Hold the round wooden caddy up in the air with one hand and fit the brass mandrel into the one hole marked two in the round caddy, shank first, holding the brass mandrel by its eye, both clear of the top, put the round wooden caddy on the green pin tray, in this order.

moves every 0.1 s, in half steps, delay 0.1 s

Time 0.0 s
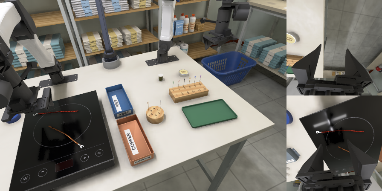C541 R404604357501600502596499528075 L585607462499600501595500530075

hold
L499500480498496502500
L495498448496488506500
L489496410492478510500
L484494367490468512500
L470492343488460514500
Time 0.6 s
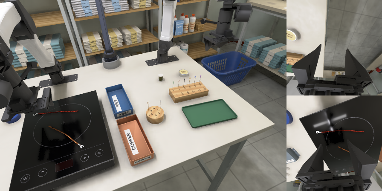C541 R404604357501600502596499528075 L585606456498600500595502532075

L457490335488452516500
L441492332487448518500
L431492336489446522500
L420494340493446524500
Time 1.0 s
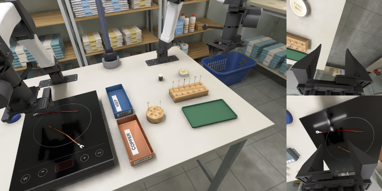C541 R404604357501600502596499528075 L582605434495600494589508545075

L412494343495446526500
L402494349499448528500
L394494355501448528500
L386494361503450528500
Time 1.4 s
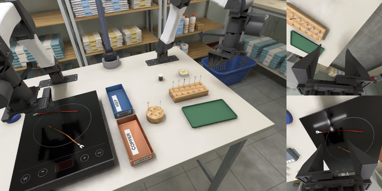C541 R404604357501600502596499528075 L572605413488599489579516559075

L380494367505450530500
L374496370507452530500
L369498376511452530500
L365500382513452530500
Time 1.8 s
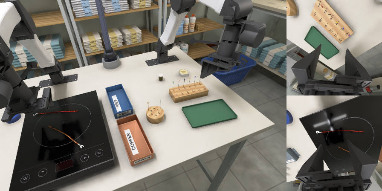C541 R404604357501600502596499528075 L559604396481597487568522570075

L359502390517454530500
L355502398519452531500
L353506406523452533500
L358514420529446535500
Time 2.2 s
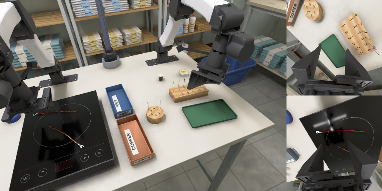C541 R404604357501600502596499528075 L539604379472595488551525582075

L374526434539440539500
L403544451547432541500
L437560466553426543500
L465564477551430539500
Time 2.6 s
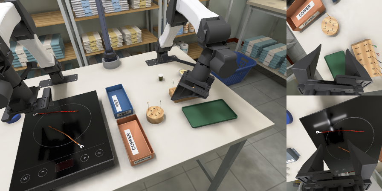C541 R404604357501600502596499528075 L523608370461592493529519594075

L480556485545438535500
L492546492535452527500
L498532492523466521500
hold
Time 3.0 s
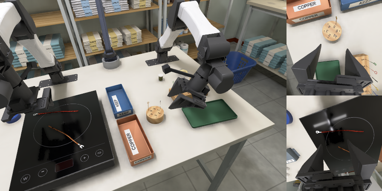C541 R404604357501600502596499528075 L519614369451587499505504600075

hold
hold
hold
hold
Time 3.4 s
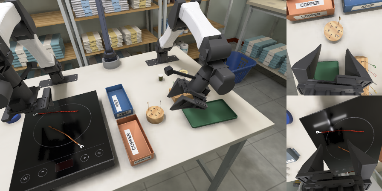C541 R404604357501600502596499528075 L520614368448585498498501600075

L484530496510492506500
L470546493512488506500
L454564489516484508500
L442574486518482509500
L430558482510484508500
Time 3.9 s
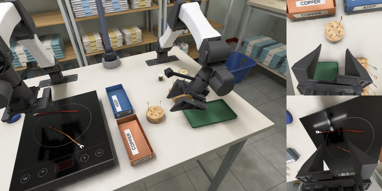C541 R404604357501600502596499528075 L518616368448585499495498600075

L427536478502488506500
L429520478498490506500
L437510478
L447500480
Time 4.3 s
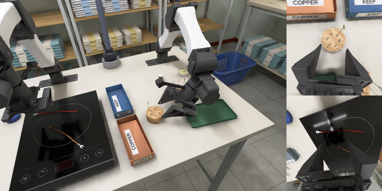C541 R404604357501600502596499528075 L510624367446584501491493599075

L456494483
L470490487
hold
hold
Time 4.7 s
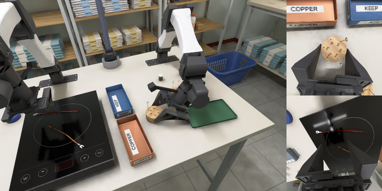C541 R404604357501600502596499528075 L504626366446584500490494599075

hold
hold
hold
hold
L488480498496498504485
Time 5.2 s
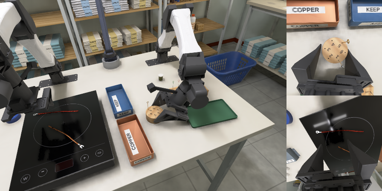C541 R404604357501600502596499528075 L503627365446584499489494599075

hold
hold
hold
R514498498494496494497 L490468498496500504500
R542496495482488486500 L490446500494502502500
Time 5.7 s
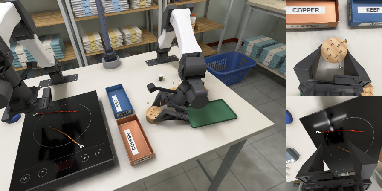C541 R404604357501600502596499528075 L503627365446584499489494599069

R574494492471480473495 L488418502
R610492489457470461500 L486390506
R640480486447462449495 L484364508492500502500
R655470482442458440500 L482346511
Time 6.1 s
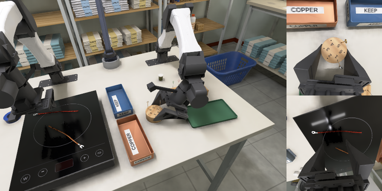C541 R409606358505600498595496532067 L503625366446584501489492599069

R658464484440456436495 L477348527494502502500
R658460490442456436500 L469362549500502502500
R656452502442454436495 L460382569502504502500
R656442514444452436500 L450400583500504502500
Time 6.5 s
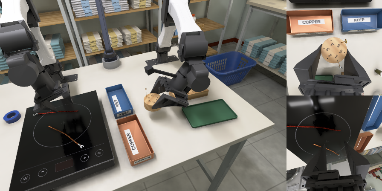C541 R428604359530593479585484550057 L502609368446584498490496599069

R651432526444450434495 L441414596498506504500
R643424538446448434500 L437428610500506506500
R635416552446446434496 L437444616500506506500
R624412564448444435500 L439456616500504506500
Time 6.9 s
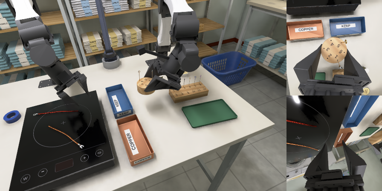C541 R446600364556577470568477569047 L495598379446584500493496600069

R614408577448444435495 L447468607498504506500
R604404589450442435500 L456474587
R591402603450442437495 L468478559
R579400612450440437500 L479482531
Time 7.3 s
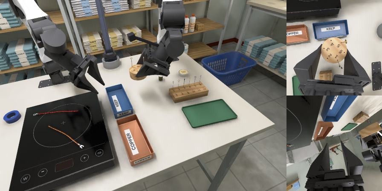C541 R460592374579554473545477586038 L488594396446584504497494600069

R565400622450440437496
R548402629452440437500
R535410625456446441500
R523418611459452449500 L488488500496500506500
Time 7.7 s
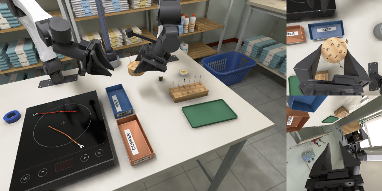C541 R469583389595529487517486597029 L487594400446584503497494600069

R516432586467462459500
hold
R505464532483484480497
R501480520488490488497
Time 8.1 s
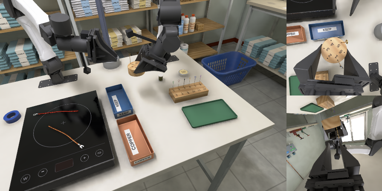C541 R472574402599510502498498600029 L487594400446584502497495600069

hold
hold
hold
hold
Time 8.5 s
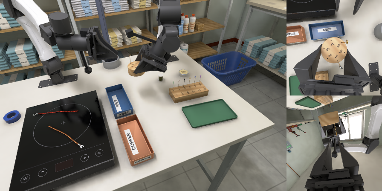C541 R472572403600506504496500600026 L487594400446584503497495600069

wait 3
R512506512498498494500 L492490502498500504500
R528516513502502490500 L496494500
R546518517502504484500 L496494500500500502500
R560516516505506482497
R566500510503506480497
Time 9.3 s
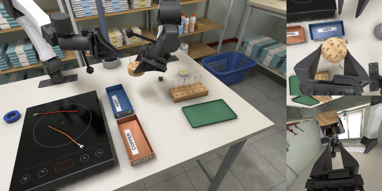C541 R474573405600503505495502600026 L487594400446584502497495600069

R564476502499508478500
R552466495497508478500
R542464493
hold
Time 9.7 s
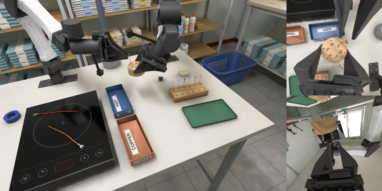C541 R482576407600499504496501600023 L487594400446584503497495600069

hold
R516468494
hold
hold
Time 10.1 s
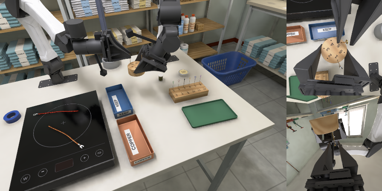C541 R485574406600496502498502600023 L487594400447584503497495600069

R514480498500500494500
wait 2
R502482508502500492500
R492484514502502490500
R490484516
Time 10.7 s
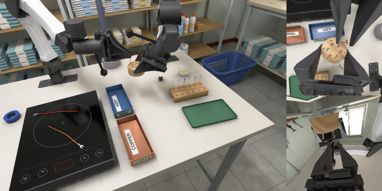C541 R485574406600494502498502600023 L487594400447584503497495600069

hold
hold
R494486508502500492477
hold
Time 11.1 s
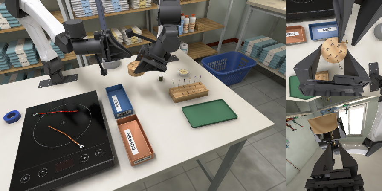C541 R484573407600493501499501600023 L487594400447584503497495600069

hold
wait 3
R494474504 L498496500
R494458502502498494500 L498496500498500500500
R494446500
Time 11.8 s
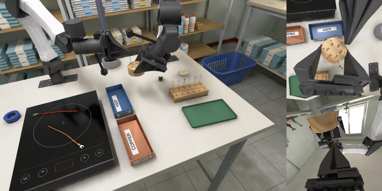C541 R484573407600492501499501600001 L487594400447584503497495600069

R492434502
R494426504 L500496500
R492426506
R492436506
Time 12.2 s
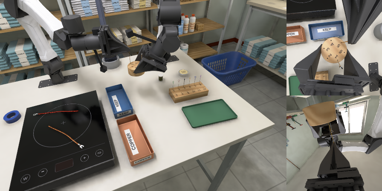C541 R484567406600490501499501600001 L487594400446584503497495600069

R494452506
R494468504
hold
R496480504
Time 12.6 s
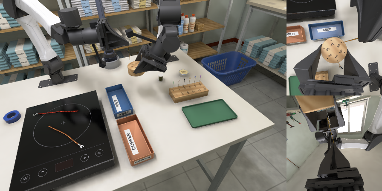C541 R483563407599490501499501600001 L487594400446584503497495600069

hold
hold
hold
R510484496498508498500 L498494500
R524494489498520500500 L496494500498500502500
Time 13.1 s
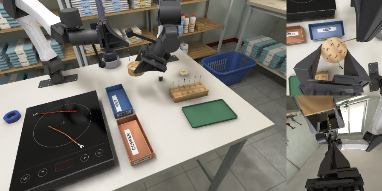C541 R483564407600491501499500600001 L487594400446584503497495600069

R537490481496536498500
R547482475494550496500
R553480467494560496500
R551480455494568494500
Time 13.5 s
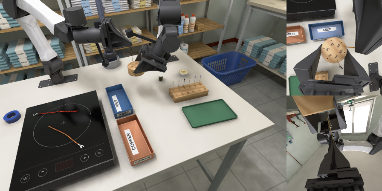C541 R486564407599491494506500600001 L487594400446584503497495600069

R548480445494572494500
R542482443494572494500
R529484449494562494500
R517484458494548494500
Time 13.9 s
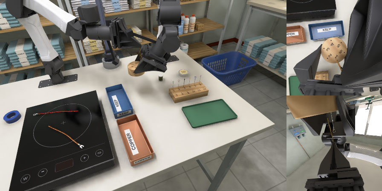C541 R495564405594492467533501594001 L487594400446584503497495600069

R507482466
hold
hold
hold
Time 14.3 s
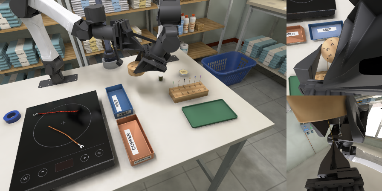C541 R496565401588492453547502588001 L487594400446584503497495600069

hold
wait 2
R504486500498500496500 L498494496504494502500
R502494502500500498500 L498494494506488502500
R504508500500500502500 L496494494508488502500
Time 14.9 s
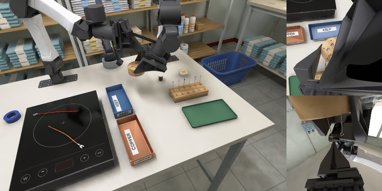C541 R495565400587491452549502587001 L487594400446584503497495600069

R510524498502500506500
R512532498502500508500 L496494496
R514536496
R512534498
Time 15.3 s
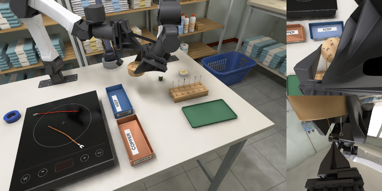C541 R496565400587491452548502587001 L487594400446584503493492599069

L496494498502496502500
hold
hold
hold
R508522500504500504500 L500496500500500500500
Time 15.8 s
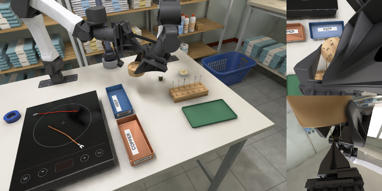C541 R496567400587492452548502587001 L487594400447585503492492599069

R510522500506500502500 L504500500498500496500
R510524500508500502500 L506502500498502494500
R512524502 L508504500
R510524502508500502500 L506502500498502494500
R510522502508500502500
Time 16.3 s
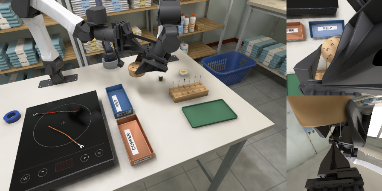C541 R497567400587492452548501588001 L488595400448586503492492599069

hold
hold
hold
hold
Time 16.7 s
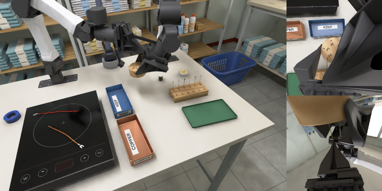C541 R497568400587492452548500588001 L488595400449586503492492599069

R498494502504500498500 L498494500
R490472504502500494500 L496492500500500502500
R488468506502500492500
R486468506
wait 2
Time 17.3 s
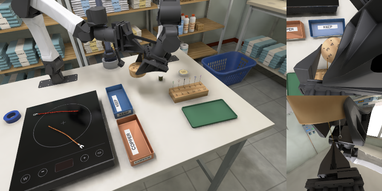C541 R497566400587492452548499588001 L488595400450586503492492599069

R492484504504500496500
hold
hold
R504512500502500504500
R512532498502500508500
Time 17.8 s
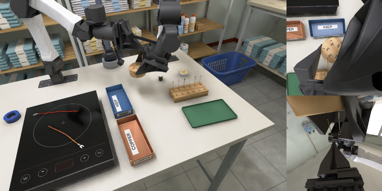C541 R496565400587491452548498588001 L488595400450586503492492599069

R514538496
R516540496502500510500
hold
hold
hold
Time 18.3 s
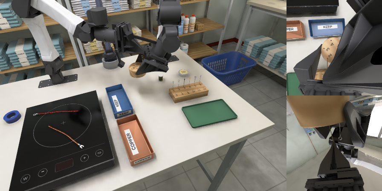C541 R497568400587493452548499588001 L489595400450586503492492599069

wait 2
R496498498504498492500 L494492500498500504500
R488488498508498484500
R484488498513498478500
R482488499517496474500
L494490500
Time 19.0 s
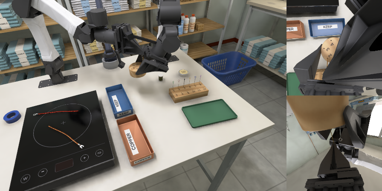C541 R496569399587492451549496587001 L489595400450586503492492599069

R490490502
R498508502508496490500
R504528502506496498500
R506538502
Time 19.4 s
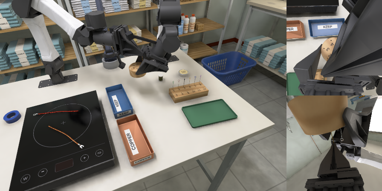C541 R496569399586490451548490587001 L489595400450586503492492599069

R506544502
R506550502
R504550502
R504542502
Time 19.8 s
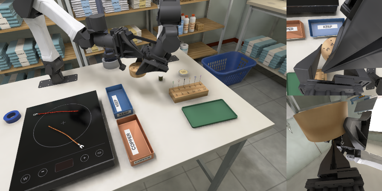C541 R496573399587490451548490587001 L489595400450586503492491599069

R504538502
R504536502
hold
hold
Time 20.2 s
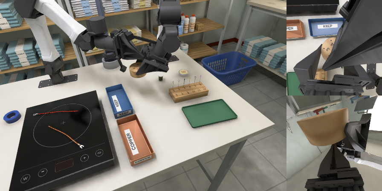C541 R496574399586488451548489587001 L489596400451587503492492599069

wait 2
R502514500502498502500 L494490500498500504500
R500496500500500498510 L496492500498500502500
R500494500 L496494500
R500494500
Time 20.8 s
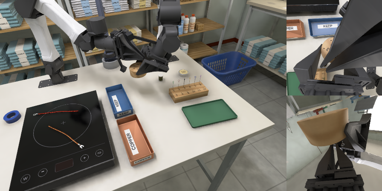C541 R496574399586488451548489587011 L489596400451587503492492599069

hold
R496494502
R482496507500500502500
R464496517500500504505
R439490528498502504500
R417484540498502504512 L498494498
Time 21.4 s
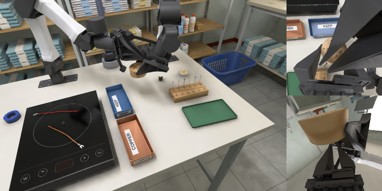C541 R495573400586488451548489587016 L489596400451587503492492599069

R400476553 L515492480500496504500
R392474559498502504506 L535492457502492508500
R398484553 L564494430500486508500
R413498540 L593496405498478510500
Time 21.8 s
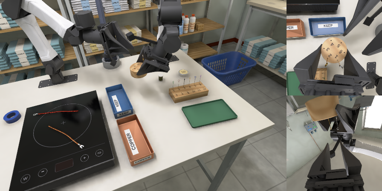C541 R482567407587485452546488588034 L491595398451587503490491599069

R441516522 L611498399496476510500
L619498403496476510500
L624500413496478510500
R488538498 L626504424496478510500
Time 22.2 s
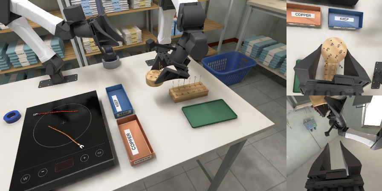C541 R474563411586484452547487587034 L507597383450586495476492597069

R490530500 L630512436496480510500
L634518448496480510500
L633528454494480508500
L631538458490480508500
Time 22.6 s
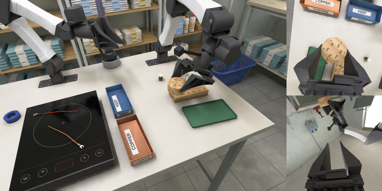C541 R474565411586487451548489587034 L525599374450586489466493594069

L621552465490482506500
L611562471490482506500
L595578479492484508500
L580590484492486508500
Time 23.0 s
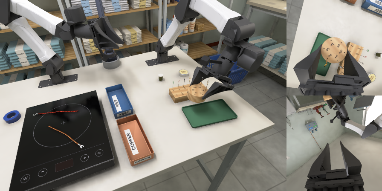C541 R474565411586487451548489587034 L546607371451585482454492589069

L562584488492488508500
L544572491492492506500
L524552495
hold
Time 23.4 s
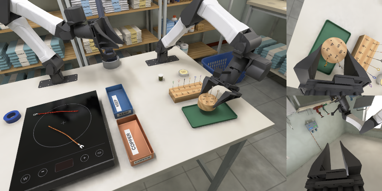C541 R474565411586487451548489587034 L555618370452585478448492585069

hold
L500512494
L498512496496500508500
hold
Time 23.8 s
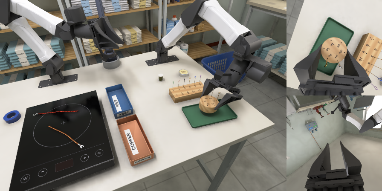C541 R474565411586487451548489587034 L557620369453585477448494585069

hold
R496506500500500502500 L498514488498500504500
R500496500500500500500 L499520478498500502500
R500494500500500498500 L495534480500500502500
L493546482502500504500
L494548484
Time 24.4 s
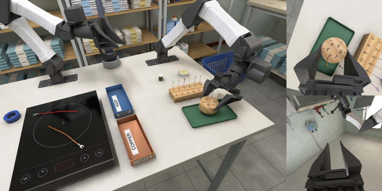C541 R474565411586487451548489587034 L556621369452585477448494585069

L494544486
L494538488500498502500
L494532492
hold
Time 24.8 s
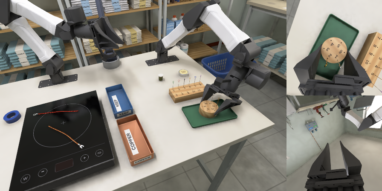C541 R474565411586487451548489587034 L557626368453585477449494586069

hold
L492528498
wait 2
L494510498500500502500
L496494496498500502510
L498490496
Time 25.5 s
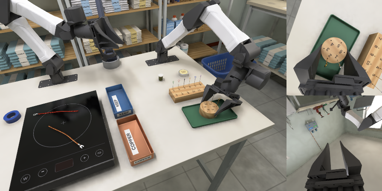C541 R474565411586487451548489587034 L557626367452585477448494585069

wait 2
L498488498
L506478500
L516462504496500500500
L532434511492500498500
L548406515486502496500
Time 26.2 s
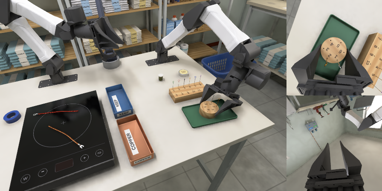C541 R474565411586487451548489587034 L557625367452585477448494585075

L565384526480500493500
L575370534474500493500
L567374538474502493500
L551386535476504495500
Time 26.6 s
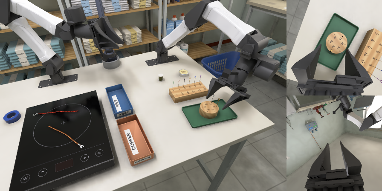C541 R474565411586487451548489587034 L565617369454585473447498584075

L527412525480506495500
L506436516
hold
hold
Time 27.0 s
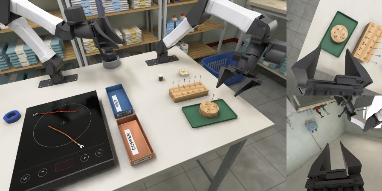C541 R474565411586487451548489587034 L572608374456584468446505584075

hold
hold
hold
hold
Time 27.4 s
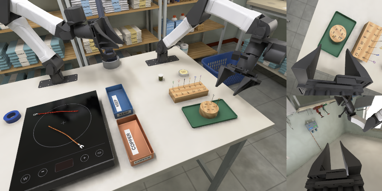C541 R474565411586487451548489587034 L572608374456584468447504585075

hold
hold
hold
hold
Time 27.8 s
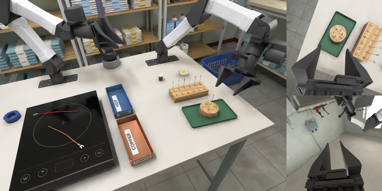C541 R474565411586487451548489587034 L572607374456584468447504585075

hold
hold
hold
hold
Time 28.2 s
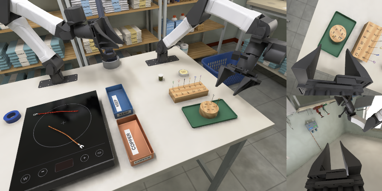C541 R474565411586487451548489587034 L572607374456584468447504585075

done
